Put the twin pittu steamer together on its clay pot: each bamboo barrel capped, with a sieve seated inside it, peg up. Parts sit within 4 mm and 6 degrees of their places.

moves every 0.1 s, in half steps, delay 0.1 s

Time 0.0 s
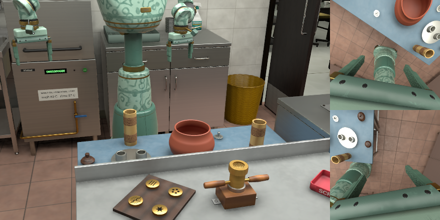C523 R375593582501600499415500447110e352521649 L520612666500600499416499446110e532565737

hold
B502501499
B507502496
B513503492
B519505488
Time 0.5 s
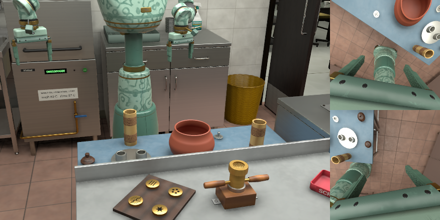C523 R375593582501600499415500447110e352521649 L520611665500600499416500446110e533565736

R503500497 B524506486
B528507484
B529508483
B528508483
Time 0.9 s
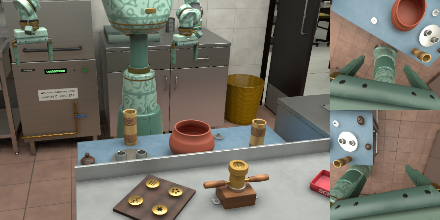C523 R377593578501600499413500451110e356520646 L526612654500600499413500450110e540565727

B525507485
B522505488
B516504491
B509502494
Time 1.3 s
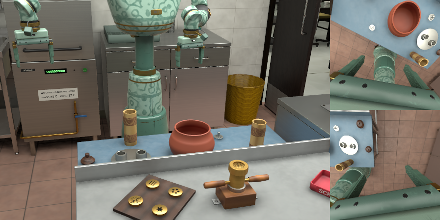C523 R379593574500600499411500454110e361520643 L531612644500600499411499454110e548565715

hold
hold
hold
hold
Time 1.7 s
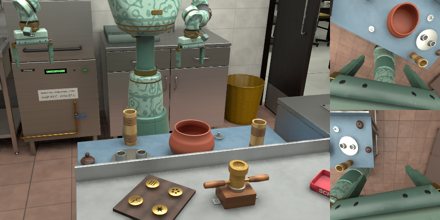C523 R378593574501600499411500455110e362520642 L530612643500600499411500454110e550565713

L502500498
hold
hold
hold
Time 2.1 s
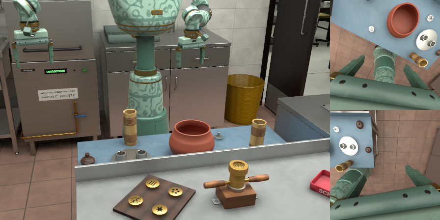C523 R379593573500600500411500455110e362520642 L531612643500600499411499454110e550565713

hold
R500502500 L500504500
R500510500e498502498 L500510500e500512500
R502520500e497508495 L500520500e500522500
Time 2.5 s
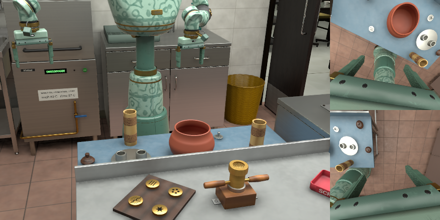C523 R378593574501600499411500455110e362521642 L531612643500600499411500454110e550565713

R502528500e497516495 L500528502e500532500
R500534500e497524495 L500536500e500538500
R500542500e499534496 L502544500e500544500
R500550500e500540498 L502550500e500544500
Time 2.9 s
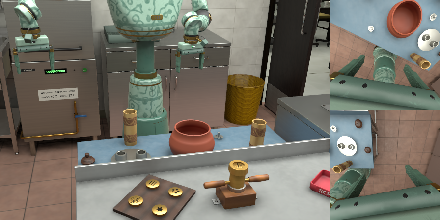C523 R379600574500600499411500455110e361524642 L531619643500600499411500454110e550571713

R500552500e500542498 L500550500e502542500
R500548502e500540498 L500548502e502542500
R500542502e498536498 L500544502e500542500
R500542502e498536498 L500542502e500542500
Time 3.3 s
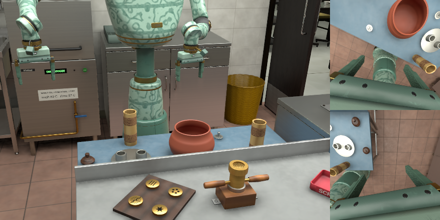C523 R378611574500600499411500455110e361533641 L531630643500600500411500454110e550580713

R502540500e498536498 L500540500e500542500
R502540500e498536498 L500540500e500542500
R500538500e498536498 L500540500e500542500
R500542500e500538498 L500542500e500542500
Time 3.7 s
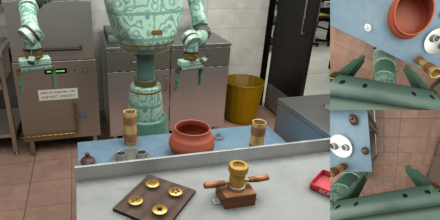C523 R379620574501600499411500455110e361540641 L531638643500600499411499454110e550589713

R500542500e501536496 L500542500e500542500
R500540500e498534498 L500540500e500542500
R500538500e498534498 L500538500e500542500
R500538502e498534498 L502540502e500542500
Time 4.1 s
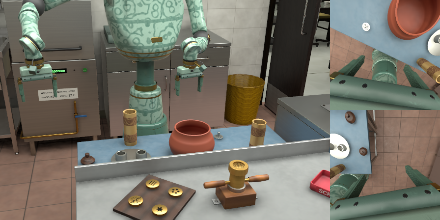C523 R379628574500600499411500455110e361548640 L531647643500600499411499454110e550597713

R500540502e498534498 L502540502e500542500
R500538500e499534496 L500540500e500542498
R500542500e501536496 L500542500e500542498
R500540500e499534496 L500540500e502542498
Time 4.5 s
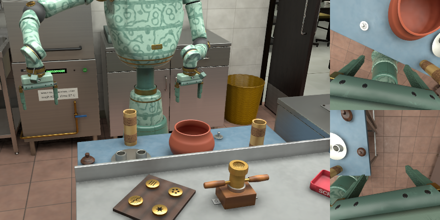C523 R379637574500600499411500455110e361555639 L531656643500600499411500454110e550606713

R500542502e499536496 L500542502e502544500
R500542502e499536496 L500542500e500546500
R502542500e499536496 L500542500e500546500
R500540500e499532494 L500540500e500546498
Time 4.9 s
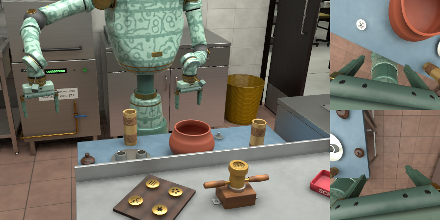C523 R378646574500600499411500455110e361562639 L531665643500600499411500454110e550615713

R500542500e499532494 L500542500e500546498
R500544502e501534494 L500544502e502546500
R502542500e499532494 L500542502e500544500
R500540500e501530494 L502542500e500544500
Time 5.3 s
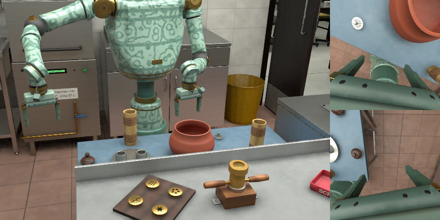C523 R379655574500600500411500455110e360569638 L531674643500600499411500454110e550625713

R500538500e499528494 L500540500e500544498
R500538502e499524492 L500538500e500544498
R500530502e500514490 L500530500e500544498
R500522500e500506490 L500522500e500536498
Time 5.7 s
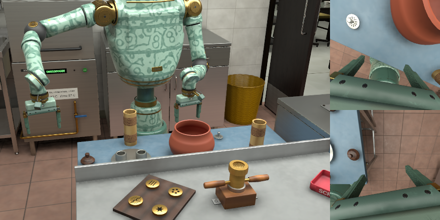C523 R379663574500600499411500455110e360575636 L531682643500600499411500454110e550634713

R500514500e501502492 L500512500e500522498
R500504500 L500504500
hold
hold
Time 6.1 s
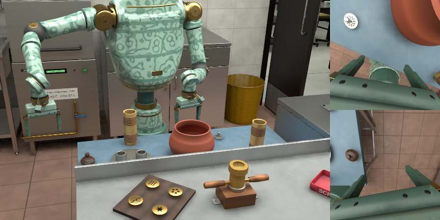C523 R379665574500600499411500455110e360575635 L531684643500600499411499454110e550639712

hold
hold
R520506503500500500493 L516504501500500500487
R542512505500500500476 L537506498500502500460
R572520508500502500500 L568508493500508500465
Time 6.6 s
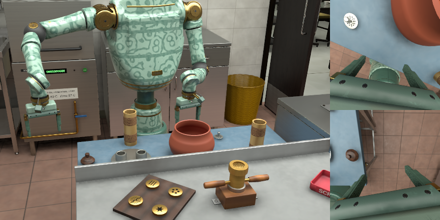C523 R380666574501600500411500455103e360576635 L532684643500600499411500454097e551639713

R596526510500506500483 L593512490500512500464
R612532511500508500500 L610514488500514500500
R614532511500508500500 L612516487500516500500
R614532511500508500500 L606518488500516500500
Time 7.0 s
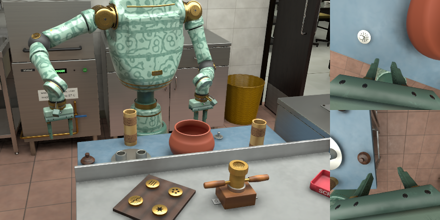C523 R398671576500600500409500458069e364589634 L549687641500600500408500461034e561636713

R614530511500510500500 L591520489500512500500
R614530511500510500500 L564518495500508500500
R614530509500510500500 L537514496
R614530509498508500500 L516510501
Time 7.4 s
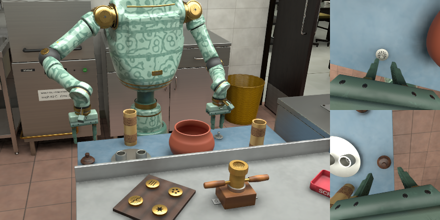C523 R422677578500600500407500464069e375604631 L568691639500600500405500470034e570632711

R612530507498508500500 L506504501498500500500
R607530506500508498500
R596528506500506498500
R572524504 L498498500
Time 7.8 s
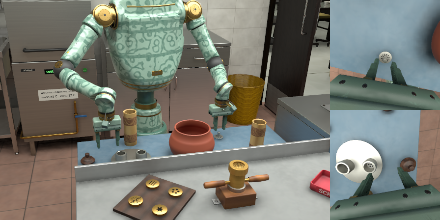C523 R445684579500600500405500470069e392616627 L570692639500600499405500470034e571631711

R544520502
R520512501
hold
hold
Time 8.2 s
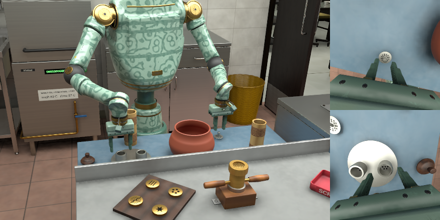C523 R456688580501600500404501471069e401620626 L570692639500600499405500470034e571631711

hold
hold
R498514500
R498530500
R498544500
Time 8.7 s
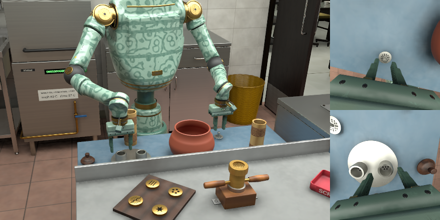C523 R456689580501600500404501471069e401620626 L570692639500600499405500470034e571631711

R498548500500500502500
R500538500
R502524500
R500510500
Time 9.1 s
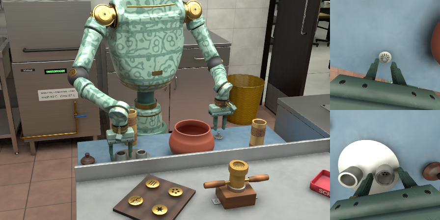C523 R456698579500600500404500471069e405623627 L570692639500600499405500470034e571631711

hold
L500500500
R500502502500500500469
hold
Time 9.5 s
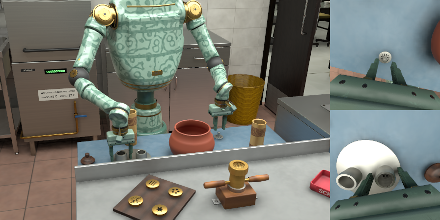C523 R456699579500600500404500472069e405623627 L570692639500600499405500470034e571631711

hold
hold
R498498502
R502484502
R508464503
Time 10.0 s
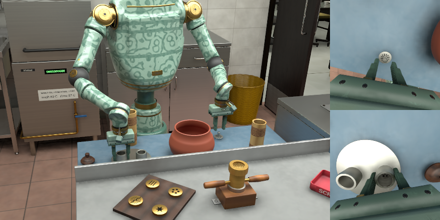C523 R456699580500600500404500471047e405623627 L570692639500600499405500470034e571631711

R523432506
R537408510
R550396515
R558398516
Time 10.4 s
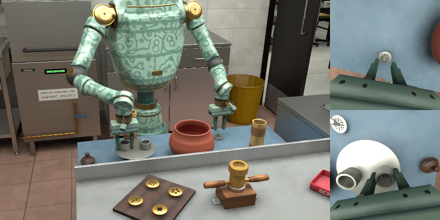C523 R461685581500600499404500471047e404621625 L570692639500600499405500470034e571631711

R568402518e535486472
R576406519
R586418519
R594430520
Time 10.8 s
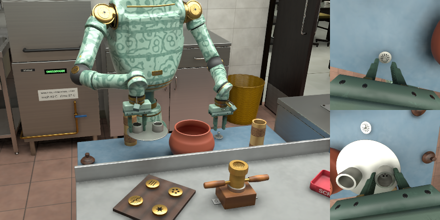C523 R475665585500600500404500471047e410617619 L570692639500600499405500470034e571631711

R606450522
R612468523
R614488523e605498502
R614502523
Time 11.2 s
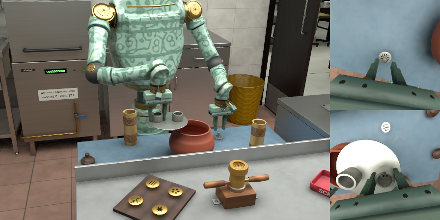C523 R497656589499600500404499471047e427613613 L570692639500600499405500470034e571631711

R607512524
R596514522
R568514518
R543512511
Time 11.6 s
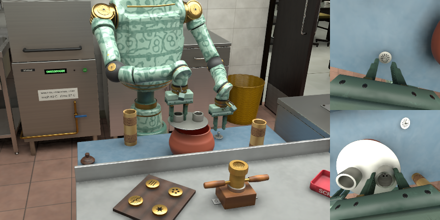C523 R518659594499600500404499472047e449612617 L570692639500600499405500470034e571631711

R519508505
hold
hold
hold
hold
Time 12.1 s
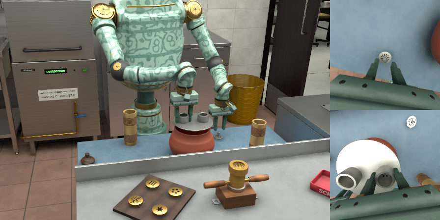C523 R522660595500600500404500471047e454612618 L570692639500600499405500470034e571631711

R498508502500500498500
R498518502
R498522500
R500520500
R500518502
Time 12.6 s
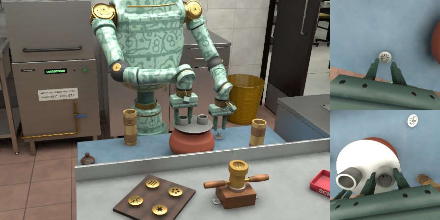C523 R522664595500600500404500471047e454613619 L570692639500600499405500470034e571631711

R500514502
R500510500
R500506500500500500521
hold
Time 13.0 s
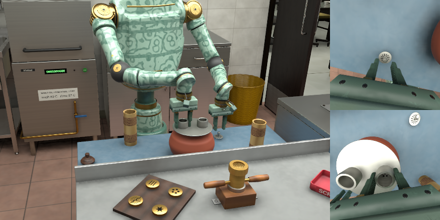C523 R522667595500600500404500471047e454614620 L570692639500600499405500470034e571631711

hold
hold
hold
R498488500
R498472500
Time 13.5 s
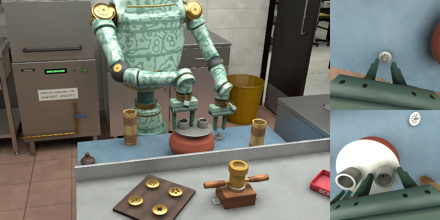C523 R522667595500600500404500471068e454614620 L570692639500600499405500470034e571631711

R499456494
R496448485498500500497
R488452461494500499500
R479464435490500496489
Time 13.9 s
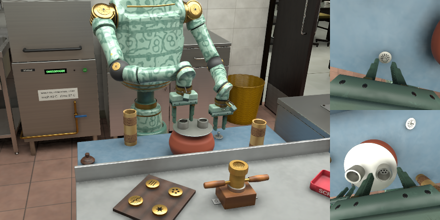C523 R521658592501600499404500471065e453611618 L570692639500600499405500470034e571631711

R468490415483500495500
R461514410477500494486
R454542415475500494500
R452560423473500491494
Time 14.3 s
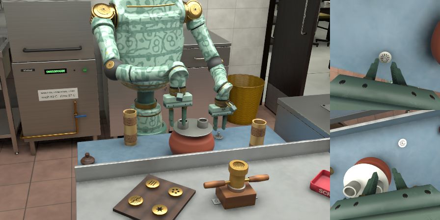C523 R515658575504599486404500472040e448609614 L570692639500600499405500470034e571631711

R451576433471500491500
R452582439471500491500
R453586445471500491500
R454584448473500491500
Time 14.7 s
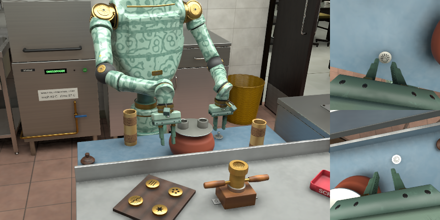C523 R505673561510594468404501472034e438614615 L570692639500600499405500470034e571631711

R457576452479498494500
R463562457485498495500
R475544469
R485528481496500499500
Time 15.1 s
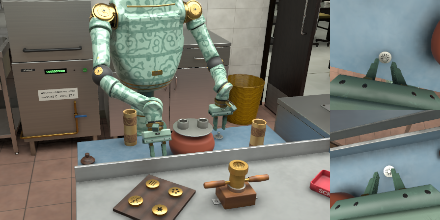C523 R496688551513589456404500471034e434617617 L570692639500600499405500470034e571631711

R495514493
R498504500
hold
hold
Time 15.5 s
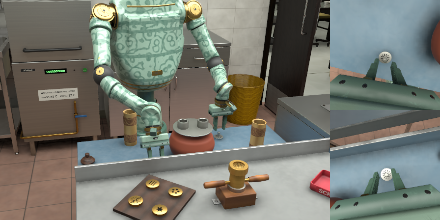C523 R495690549514588455404500471034e435617618 L570692639500600499405500470034e571631711

R500512500
R500524498
R500532498
R498532498
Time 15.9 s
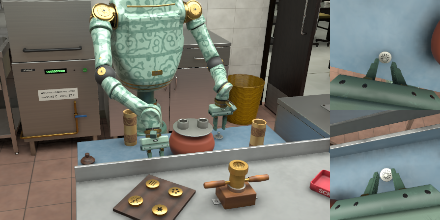C523 R495693549514588455404500472034e437618618 L570692639500600499405500470034e571631711

R500528502
R500520502
R500510502
hold
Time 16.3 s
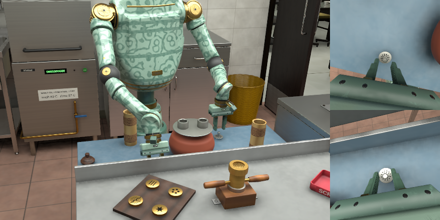C523 R495699549514588455404500471034e441618619 L570692639500600499405500470034e571631711

hold
R500500500500500500473
hold
hold
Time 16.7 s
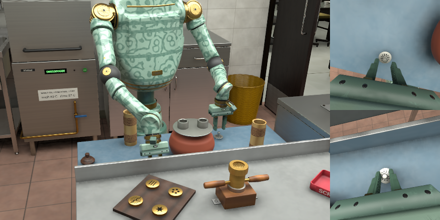C523 R495699549514588455404500472012e442618619 L570692639500600499405500470034e571631711

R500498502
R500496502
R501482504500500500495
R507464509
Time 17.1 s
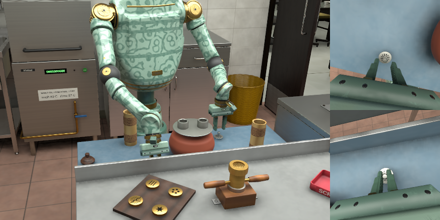C523 R495699549514588455404500471012e442618619 L570692639500600499405500470034e571631711

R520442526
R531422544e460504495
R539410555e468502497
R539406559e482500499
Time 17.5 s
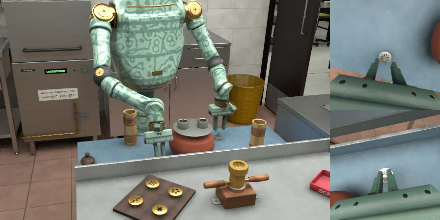C523 R500685556514588455404500471013e434619619 L570692639500600499405500470034e571631711

R539404559e494500501
R537402557e504500499
R537404559e514500500
R538404561e524498502
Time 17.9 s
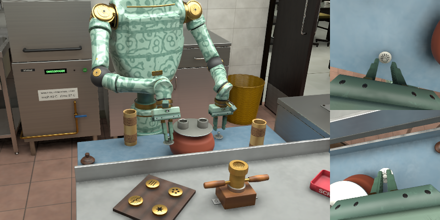C523 R508666568514588455404500471012e432619618 L570692639500600499405500470034e571632711

R541416570
R545430579500502500500
R547460581
R546488577
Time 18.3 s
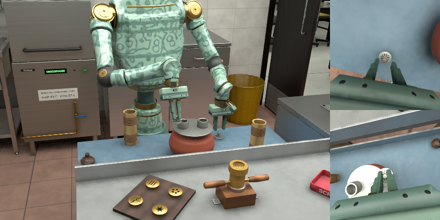C523 R516650583514588455404501472012e438620620 L570692639500600499405500470034e571631711

R535508559
R522514536
R509510516
hold
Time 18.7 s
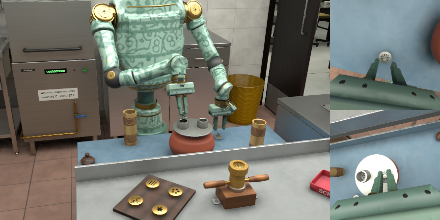C523 R522651593513588455404500472012e446623626 L570692639500600499405500470034e571631711

R500500500
R500500500
L500502500
R500508500 L500510500
R500514500502500500500 L498520500
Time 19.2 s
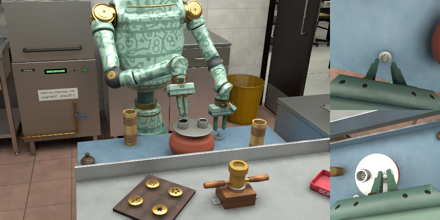C523 R523652593513588455404500472012e446623626 L570692638500600499405500470034e571631711

R500518500 L498530500500498500500
R500518500 L500534500
R500514500 L500530500
R500510500 L498520500
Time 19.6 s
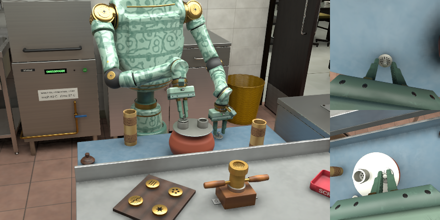C523 R523656593513589456404500472012e446623626 L570699638500600500405500469034e570632710

hold
L500502502
hold
R498504502500500500522 L500500500500500500473
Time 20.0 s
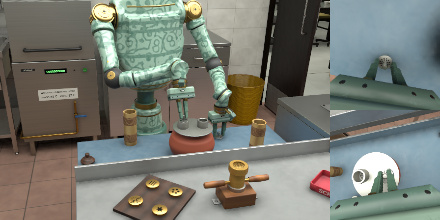C523 R523656593513589456404500472012e446623626 L570701639500600499405500469034e569632710

L500498500
hold
hold
R500492500e499494492 L498492498
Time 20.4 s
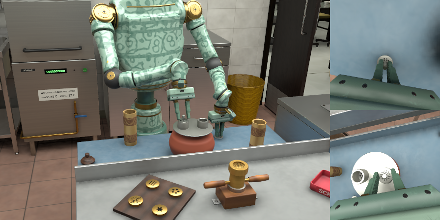C523 R523657593513589456404500472034e445624626 L570701638500600499405500469011e569632710

R500480500 L497476495
R491464505502496500500 L493452485
R480448513502492500500 L485426471
R460448522502484500508 L476406459
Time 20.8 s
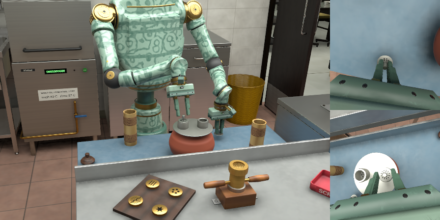C523 R522652594514589457405500470034e445623625 L569694636500600499405499469011e569632710

R446458531506474501500 L474398453
R437476534508468503519 L472396451
R437492534507464505500 L468398448
R437504534505464505531 L465400445
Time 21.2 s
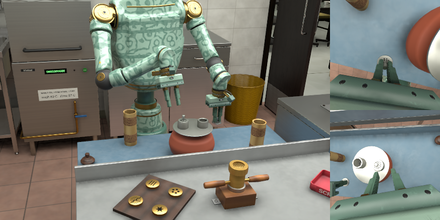C523 R511644600521591463412501453034e435625625 L563673627500600499405499469011e568629700

R439514534507464505500 L461404443
R440520532507464505527 L456416436e491450421
R440522532507462505500 L450432426
R438522530505462507504 L446458422
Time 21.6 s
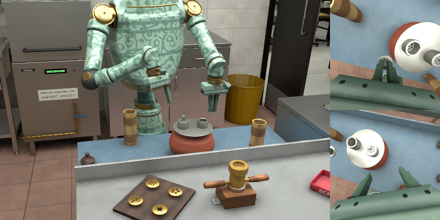C523 R498647607526593473427501431076e419625625 L555654614500600500405500469011e566621685

R438524530505464507500 L446486422
R438522530505464507500 L456506436
R438520530505464507500 L471514458
R436518530505464507500 L485512479
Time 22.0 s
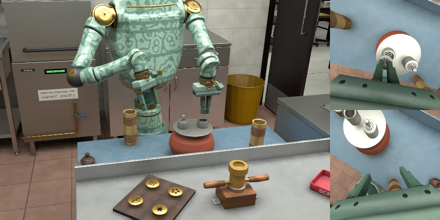C523 R485652613528595483448500414080e403623628 L545652599500600500405500469011e557611670

R434518531503462507500
R432516531503466507500 L500502500
R430514531501474506500
R439512524501482504500
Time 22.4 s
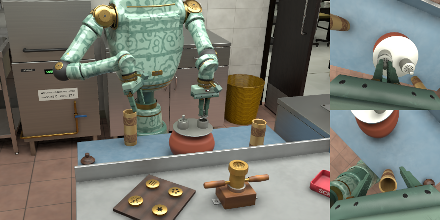C523 R471655619527596492471500404080e388616631 L544653597500600499405499469011e555610668

R457510517
R476508510
hold
hold
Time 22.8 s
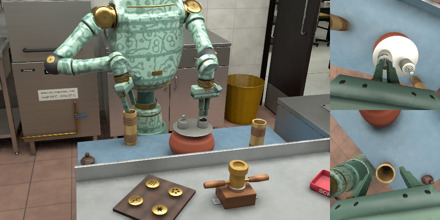C523 R463657622526596494477500403080e378610634 L544653598500600499405499469011e555610668

hold
R500514502 L500506500
R500532502500500502500 L500514502
R500546502 L500520502
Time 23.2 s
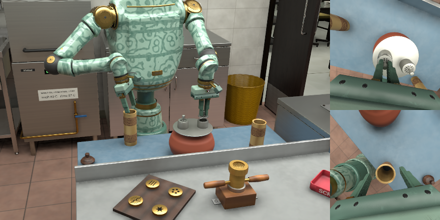C523 R463659622526596494477500403080e378611635 L544654597499600499405499469011e555610669

R500550500 L500518502
R498546502 L500514500
R500532502 L500510500
R500516502
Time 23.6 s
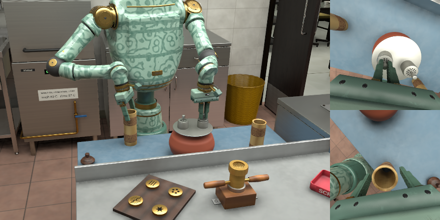C523 R463669622525597494477500403080e378614638 L544658597500600499405499469011e555611669

R500504500e501506508
hold
R500498500500500500470 L500500502500500500522
hold
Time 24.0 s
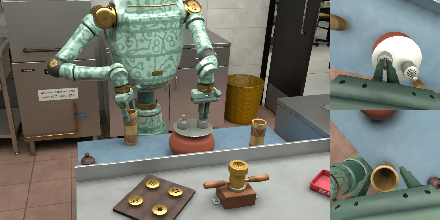C523 R463670622525597494477500403077e379615640 L544658598500600499405499469012e555611669

hold
hold
R500496500 L500496500
R504482499 L500484500
R515462494 L502470500
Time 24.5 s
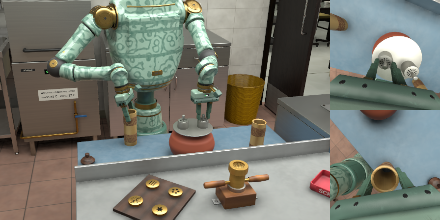C523 R463670622525597494477500403059e379615640 L544658598500600499405499469033e555611669

R537438486500502500500 L521456497498502500500
R559422478 L543450495496502499514
R571414474500504500500 L575456490492504497500
R576412472500508500500 L599470491489508496524
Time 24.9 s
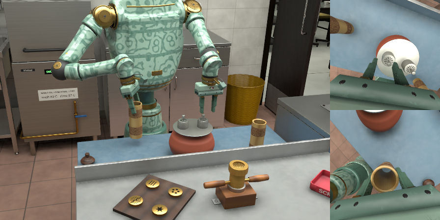C523 R472657619525597494476500403059e386616633 L550649597500600497404499471047e558609669

R574410472500508498500 L612486495487510496500
R574408472498508498500 L613502501487510496514
R574410472498508500500 L611516503484510497500
R574410470500508500500e590448436 L610526507484510497500
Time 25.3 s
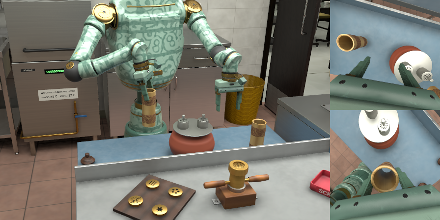C523 R487638613524597492470500405059e404613617 L573647596502599488403500477080e569607672

R574412468500508498500e588444446 L612530509484510497500
R577416466500508498500e587440454 L608528508485510495500
R582424461498508500500e587442464 L598526507487508496500
R587436456498508498500 L584524506490504498500
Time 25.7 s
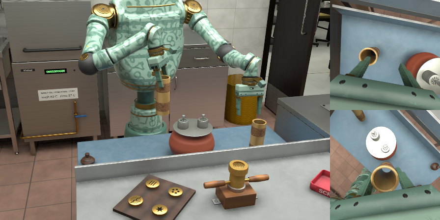C523 R503621606524597491464500407059e423601605 L595653597503597477401500485080e578607680

R587460454498506498500 L558522506
R581486455 L534516504
R559506465 L512508500
R534516477500502498500 L502502500
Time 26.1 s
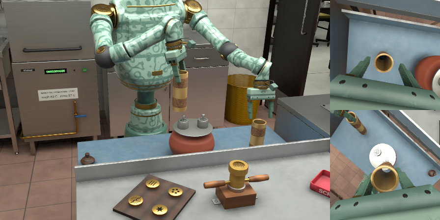C523 R521614597523597490461500408059e441593603 L607657598503597474401499486080e582605681

R512514490
hold
R498500500498500500500
hold
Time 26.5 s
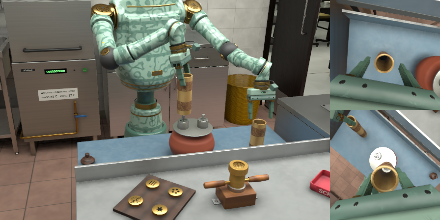C523 R524616595524597490460501408059e445594604 L607657598503597474401500486080e582605681

R500502500e503508505
R498510502
R498522502
R498534502
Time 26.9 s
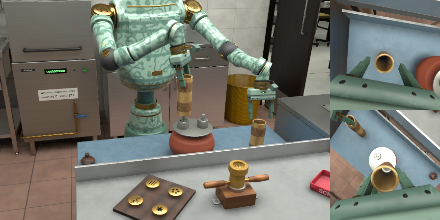C523 R524618594524597490460500408059e446596605 L607657598503597474401500486080e582605681

R498540502
R498536502
R498530502 L500500500
R498528502 L500514500
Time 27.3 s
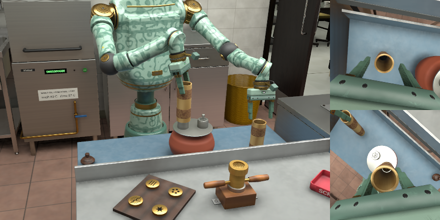C523 R523626594524597490460500408059e444601608 L607657598503597474401500486080e582605681

R500528502e500524514 L500530502
R500528500 L500544502
R500532500 L500550500
R500530500 L498544500498502500500
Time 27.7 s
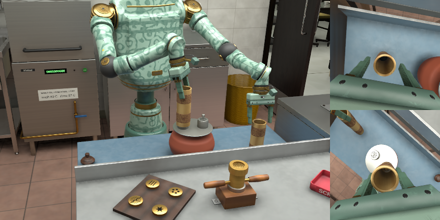C523 R523631595524597490460500408059e444605610 L607664598503597474401500486080e580605680

R498524502 L500532500
R498514502 L500516502
L500504500
hold
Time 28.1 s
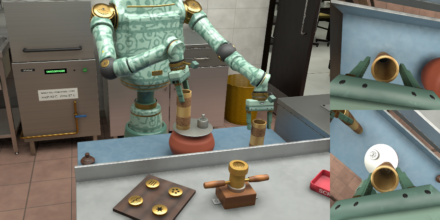C523 R523634595524596490460500408059e443607611 L606670598503596473401500487080e579606679

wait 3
R500502500
R500500500500500500517 L500498500500500500470
hold
hold
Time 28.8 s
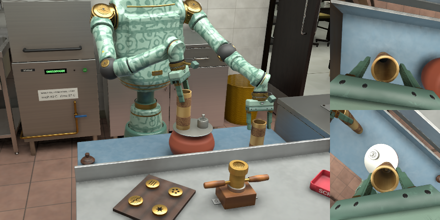C523 R523634594524597490460500408074e444607611 L607670598503596473401500487068e579606679

hold
R500494502
R500480502 L496486499
R498462500 L490472500
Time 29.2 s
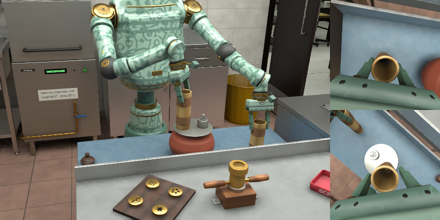C523 R523634595524596490460500408076e443607611 L607670598503596473401500486060e579606679

R491446494 L472450499500506500500
R480438488500500500494 L451432500500512500500
R454446470500504500500e468470476 L435420499500522500500
R431464452498508498485e444484482 L429418498500530500500
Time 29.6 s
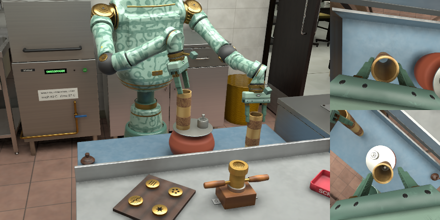C523 R521622593524596489460500408070e443601607 L600659598502596473400500492060e580608682

R415492439499514496500e426504493 L428418496500536500500
R412518434499518496485e420520505 L428416496500538500500
R412542434497520495500e424534517 L429416498502538500500
R417554437495522495500e429542526 L431414498502538502500
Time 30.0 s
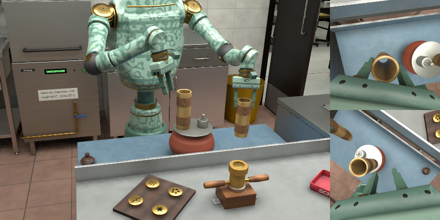C523 R503622580526596486450500413040e429601605 L585642597496596474401501517060e580608682

R423564440495524495500 L430414496500538502500
R427572441495524495500 L428416496500538500500
R429576441495522493500 L425418497500538500500
R431578443495522493500 L421424499500538502500
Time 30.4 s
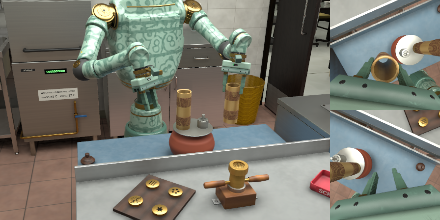C523 R488636567527594478437500422040e415609611 L571625597489597476409500542060e579603677

R434580446493524495500 L413436499500536502500
R436582446493524495500 L407452500500534500500
R436584446493524495500 L411476501500526500500
R434582444493524495500 L421498501500516500500
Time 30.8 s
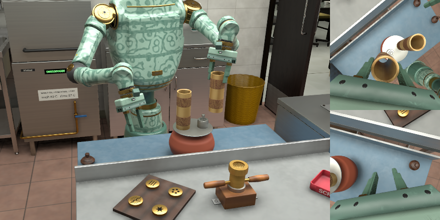C523 R474653555527592471425501434040e407615618 L553614597484596479423500563060e577596671

R435580442492524497500 L445512501
R435578442492522497500 L469514501
R433576442492520497500 L487510502
R431572440494518497500
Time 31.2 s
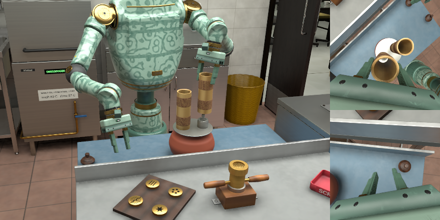C523 R460670543524590462415500447040e404618622 L543616596483596480425500567060e573597668

R435566442496514497500
R444556448496510497500
R460544463
R477530480
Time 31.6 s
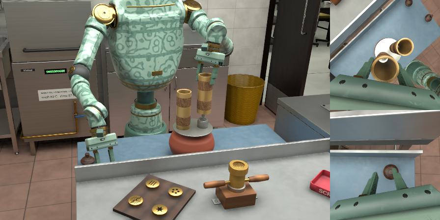C523 R447683531522588458411500455040e408617620 L543616597483596480425500567060e573597668

R493514493
R498504498
hold
hold
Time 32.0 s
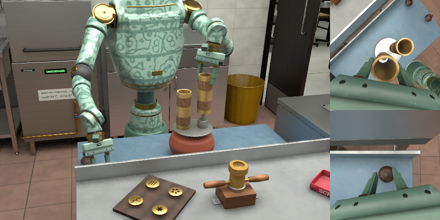C523 R445686529522588458411500455040e411617618 L543616597483596480425500567060e573597668

hold
hold
R502498502
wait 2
R500498500500502500500
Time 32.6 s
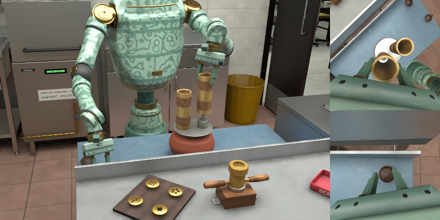C523 R445686529522588458411500455040e411617618 L543616597483596480425500567060e573597668

hold
hold
L500510502
L500524502500502502500
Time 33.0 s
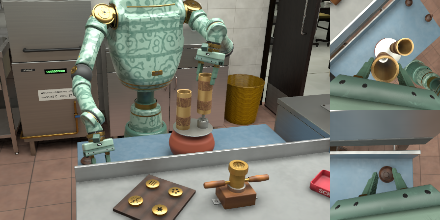C523 R445686529521588458410500456040e411617618 L543617597483596480425500567060e573597668

L500536502e486530510
L500538502e484532511
L500536502
R500500502 L500530502
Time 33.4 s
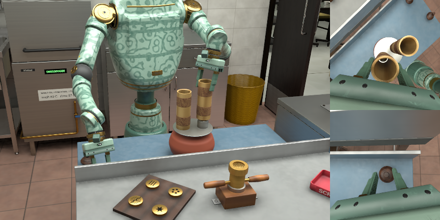C523 R445686529521588458410500456040e411617618 L543624597481596480426500567060e570602670

R500508502 L500528502
R500518502 L500528502
R500526500 L500528502
R500528500 L500530500
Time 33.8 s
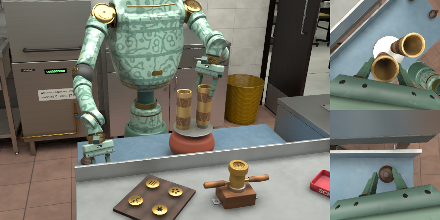C523 R445689529521588458410500456040e412617618 L543630597482596480426500567060e569606672

R500524500 L500526500
R500516500 L500522502
R500508500
hold
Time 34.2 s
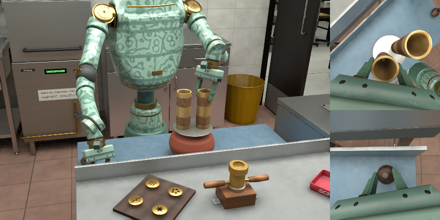C523 R445693529521588458410500456040e416617617 L543634597482596480426500567060e568608673

hold
hold
L500502500
R500500500500500500470 L500500500500500500516
L500498500
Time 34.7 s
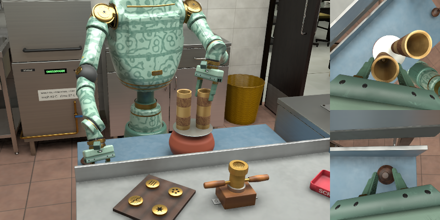C523 R445693529521588457410500456039e417617617 L543634597482596480426500567060e568608673

hold
R500498502
R500496502 L502496502
R505482505 L502486502
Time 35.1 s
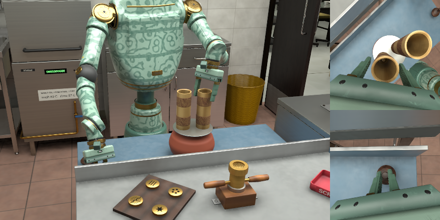C523 R445694529521588458410500456017e417617617 L543634597482596480426500567076e568608673

R515464509 L500470502
R535442522 L502454500
R556430538 L508446499e511472486
R570424544 L534444494e516466487
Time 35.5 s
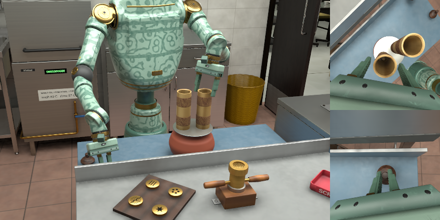C523 R450685532521588457410500456017e412618620 L543627597482596480426500567076e570605672

R577426548 L561450488e522462490
R581424546 L586466482
R583426547 L601482479
R584424545 L605494477
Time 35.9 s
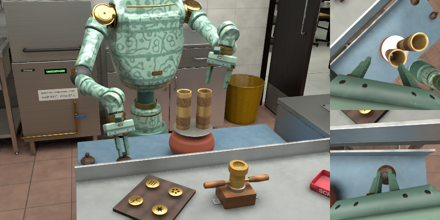C523 R466669542521588457410500456017e409620623 L557619594482596480426500567076e574598670

R584424545 L603500477
R582424542 L595500480
R582422542 L582498484
R582420542 L559496488
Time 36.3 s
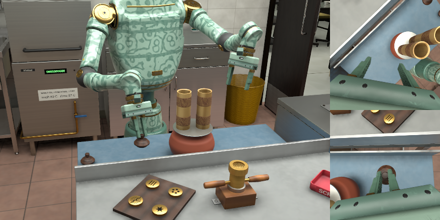C523 R483654551521588458410500456017e416621621 L577618589481596481426499567076e576590668

R582420540 L536496492
R581420538 L517498497
R578420540
R578420540
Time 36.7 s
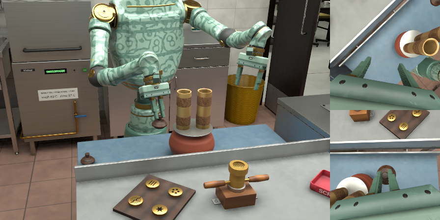C523 R499638559521588458410500455017e430619619 L584618588482596480426500567076e577585666

R580420540
R580422542
R579424548
R578430554
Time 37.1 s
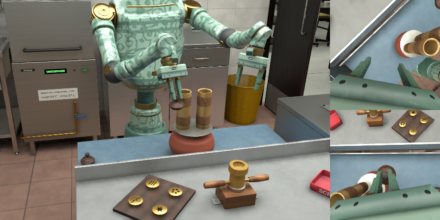C523 R516622568521588458411500455017e447614617 L584618587482596480426500567076e577585666

R579440560
R579456572
R578472580
R571490583e553488531
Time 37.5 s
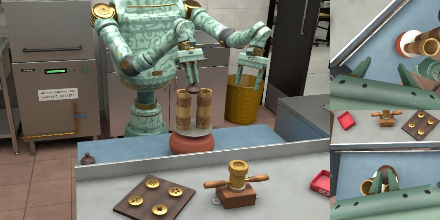C523 R533611582521588458411500455017e465608622 L584618587482596480426500567076e577585666

R562504578e529482509
R543512558e507484493 L498498500
R524514537500498498500e498486487
R509512518e493494491
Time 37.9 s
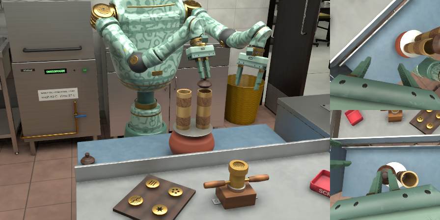C523 R544611595521588457410500456017e473604625 L584618588482596480426500567076e577585666

hold
hold
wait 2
R498498500
R496498499
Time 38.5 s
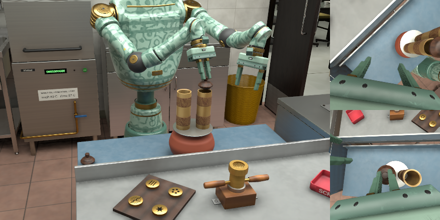C523 R545613597522588458411500455017e472604624 L584618587482596480426500567076e577585666

hold
hold
hold
R500508502502500502500
R500518500
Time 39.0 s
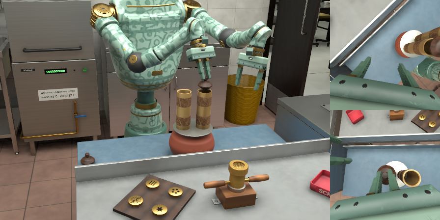C523 R544613597522588458411500455017e472604624 L584618587482596480426500567076e577585666

R500524500502500500500
R500522500
R500518502
R500512502500500500523
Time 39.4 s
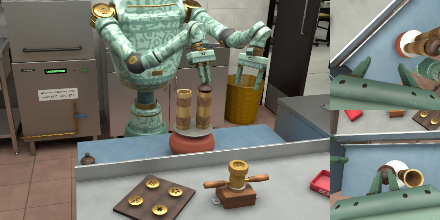C523 R545617596521589459411500455017e471605624 L584618587482596480426500567076e577585666

R498506500
R498502500
hold
R500496502
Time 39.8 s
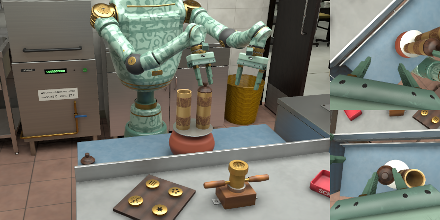C523 R544619596521589459411500455040e470606624 L584618587482596480426500567076e577585666

R500484500
R494470497
R479460482
R461460467502500502500e481482470
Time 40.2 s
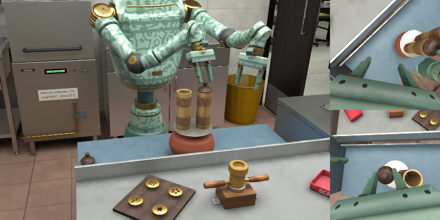C523 R544615596521589459411500455040e471605624 L584618587482596480426500567076e577585666

R438478449506502503500e445474442
R417500439508502503500e413472426
R405528441511504506500e403488439
R403546451513504506500
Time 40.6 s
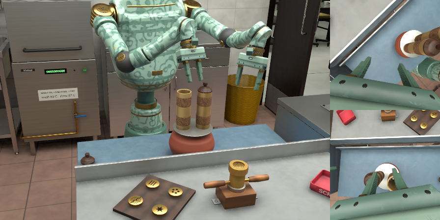C523 R530612585519591462410500456040e461601614 L584618587482596480426500567076e577585666

R407558462515504507500
R408566468517504509500
R407570474519506509500
R406574480517506509500e429534510
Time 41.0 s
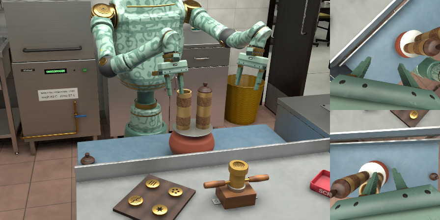C523 R510625577513595472409500459040e443605609 L584618588482596480426500567076e577585666

R407574486517504507500e432536517
R406574490517504507500e434532519
R406572492517506507500e434526519
R405572496517506509500e435524521
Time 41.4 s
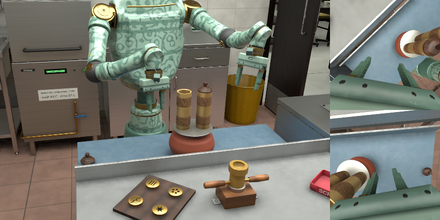C523 R491640574507598484408501462040e428612612 L584618587482596480426500567076e577585666

R405570500517504509500
R402568502517504507500
R400566505517504507500
R397564507517506507500
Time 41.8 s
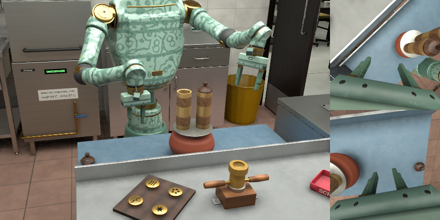C523 R471655573502600496406500465040e414616617 L584618587482596480426500567076e577585666

R397558509517506507500e444508529
R395556510517504507500e448506530
R394552512517504507500e449502526
R392550512515504505500e451498524
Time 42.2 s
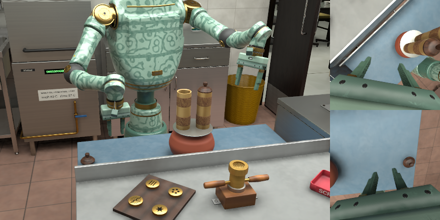C523 R449668575497600509405500468040e402617623 L584618587482596480426500567076e577585666

R392548512513504504500
R395548510511504504500
R409550511508502503500
R428552508504502503500
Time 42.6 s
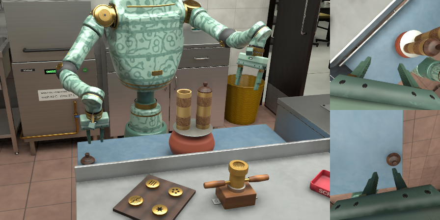C523 R427678577495598518404501471040e392617628 L584618587482596480426500567076e577585666

R457546505502500502500
R479534503
R496518501
hold
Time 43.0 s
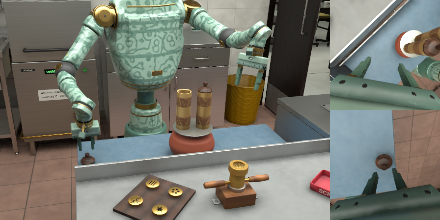C523 R419687578494598520404500471040e390618631 L584618587482596480426500567076e577585666

hold
hold
hold
R500508500
R500520500
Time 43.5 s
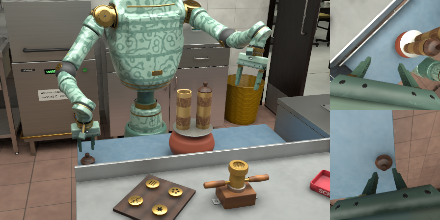C523 R419687578494598519404500471040e390618631 L584618587482596480426500567076e577585666

R502528500
R500530500
R500524502
R500518502
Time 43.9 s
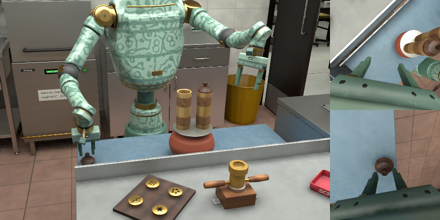C523 R419693578494598519404500471040e393620631 L584618587482596480426500567076e577585666

hold
hold
hold
R500500500500502500469
hold
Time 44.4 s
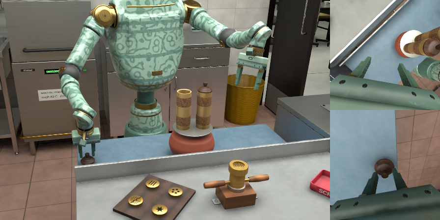C523 R419695578494598519404500471040e394620631 L584618587482596480426500567076e577585666

hold
hold
R502490502
R506476501
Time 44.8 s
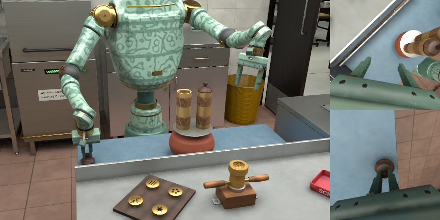C523 R419695578494598519404500472017e394621631 L584618587482596480426500567076e577585666

R524458502
R552440505
R574428507500504500500
R584422508502506500500
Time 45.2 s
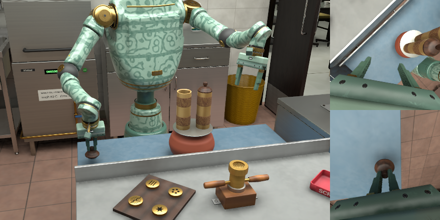C523 R427685579494598519404500472017e393619630 L584618587482596480426500567076e577585666

R588420509502508500500e527490470
R587418511502510500500e528486466
R587416513500510498500
R585414514500510498500
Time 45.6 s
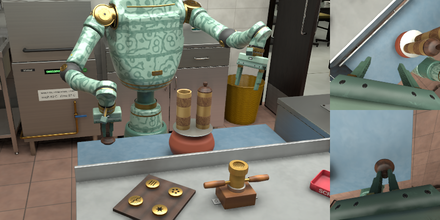C523 R444669581495598520402499478017e397617624 L584618587482596480426500567076e577585666

R583414514502512498500
R580412516502512500500
R580410516500512500500
R578410517500510498500e543450453
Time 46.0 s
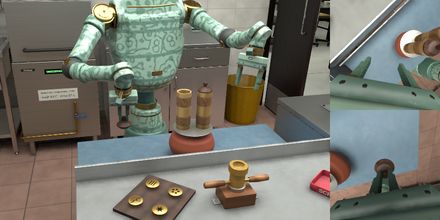C523 R461651584497598520401499486017e403609614 L584618587482596480426500567076e577585666

R578410517502510498500
R580410520502510498500
R582412518500512500500
R584416520500512500500
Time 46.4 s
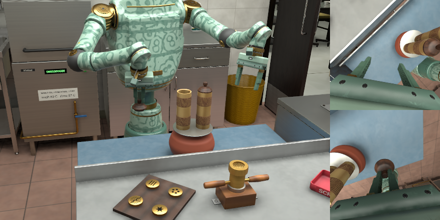C523 R478632587499598521400500493017e412597605 L584618587482596480426500567076e577585666

R586420521500510500500e566426469
R590426521500510498500e571426476
R596436518500510498500e582440486
R604448520500510498500e594460498
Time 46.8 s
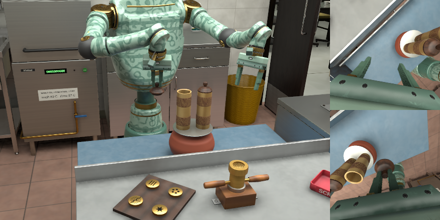C523 R496616592500598521400500501017e426582598 L584618587482596480426500567076e577585666

R604468518
R599488515500504500500
R579504512
R550514506498502498500
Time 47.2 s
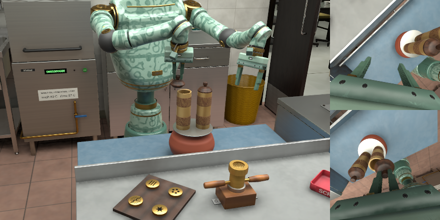C523 R517611595500598522400499506017e446575599 L584618587482596480426500567076e577585666

R524514502
hold
hold
R500500502
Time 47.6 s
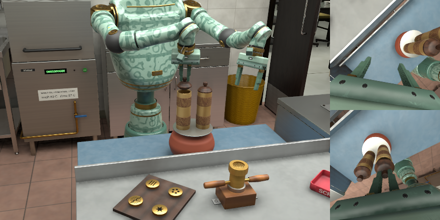C523 R522613595501598521400500506017e453576601 L584618587482596480426500567076e577585666

hold
hold
R500510502
R500518502
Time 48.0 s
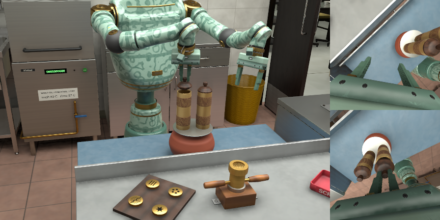C523 R522613595501598521400500506017e453576601 L584618587482596480426500567076e577585666

R500522502
R500520500
R498518502e501520504
R498512502500500500523
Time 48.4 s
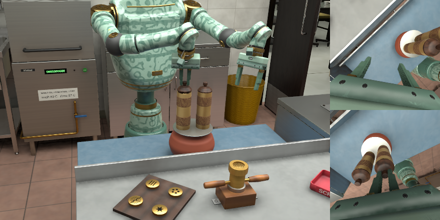C523 R522618595501598521400500506017e453579602 L584618587482596480426500567076e577585666

R500506502
hold
hold
R498496500
R498486500
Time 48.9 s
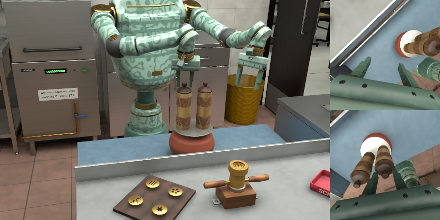C523 R522619595501598521400500506040e453581602 L584618587482596480426500567076e577585666

R494474501
R475460506
R450450510
R422456515
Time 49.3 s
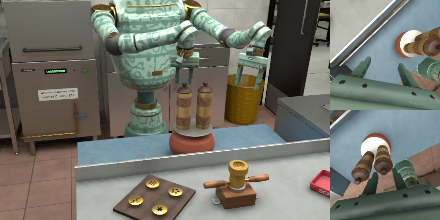C523 R520615596501598521400500506040e451578601 L584618587482596480426500567076e577585666

R408470519
R407486521
R419496521
R442500519
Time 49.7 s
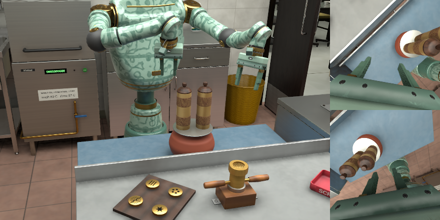C523 R503608599502598520400501506040e433573597 L584618587482596480426500567076e577585666

R465500514
R483498507
hold
hold
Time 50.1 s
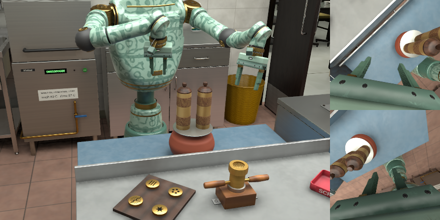C523 R495608602502598521400500506040e424573596 L584618587482596480426500567076e577585666

hold
hold
hold
hold
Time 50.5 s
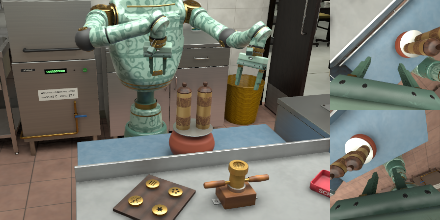C523 R494608602501598521400500506040e424573596 L584618587482596480426500567076e577585666

hold
hold
hold
hold
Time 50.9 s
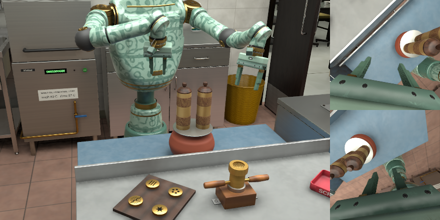C523 R494608602501598521400500506040e424573596 L584618587482596480426500567076e577585666

done
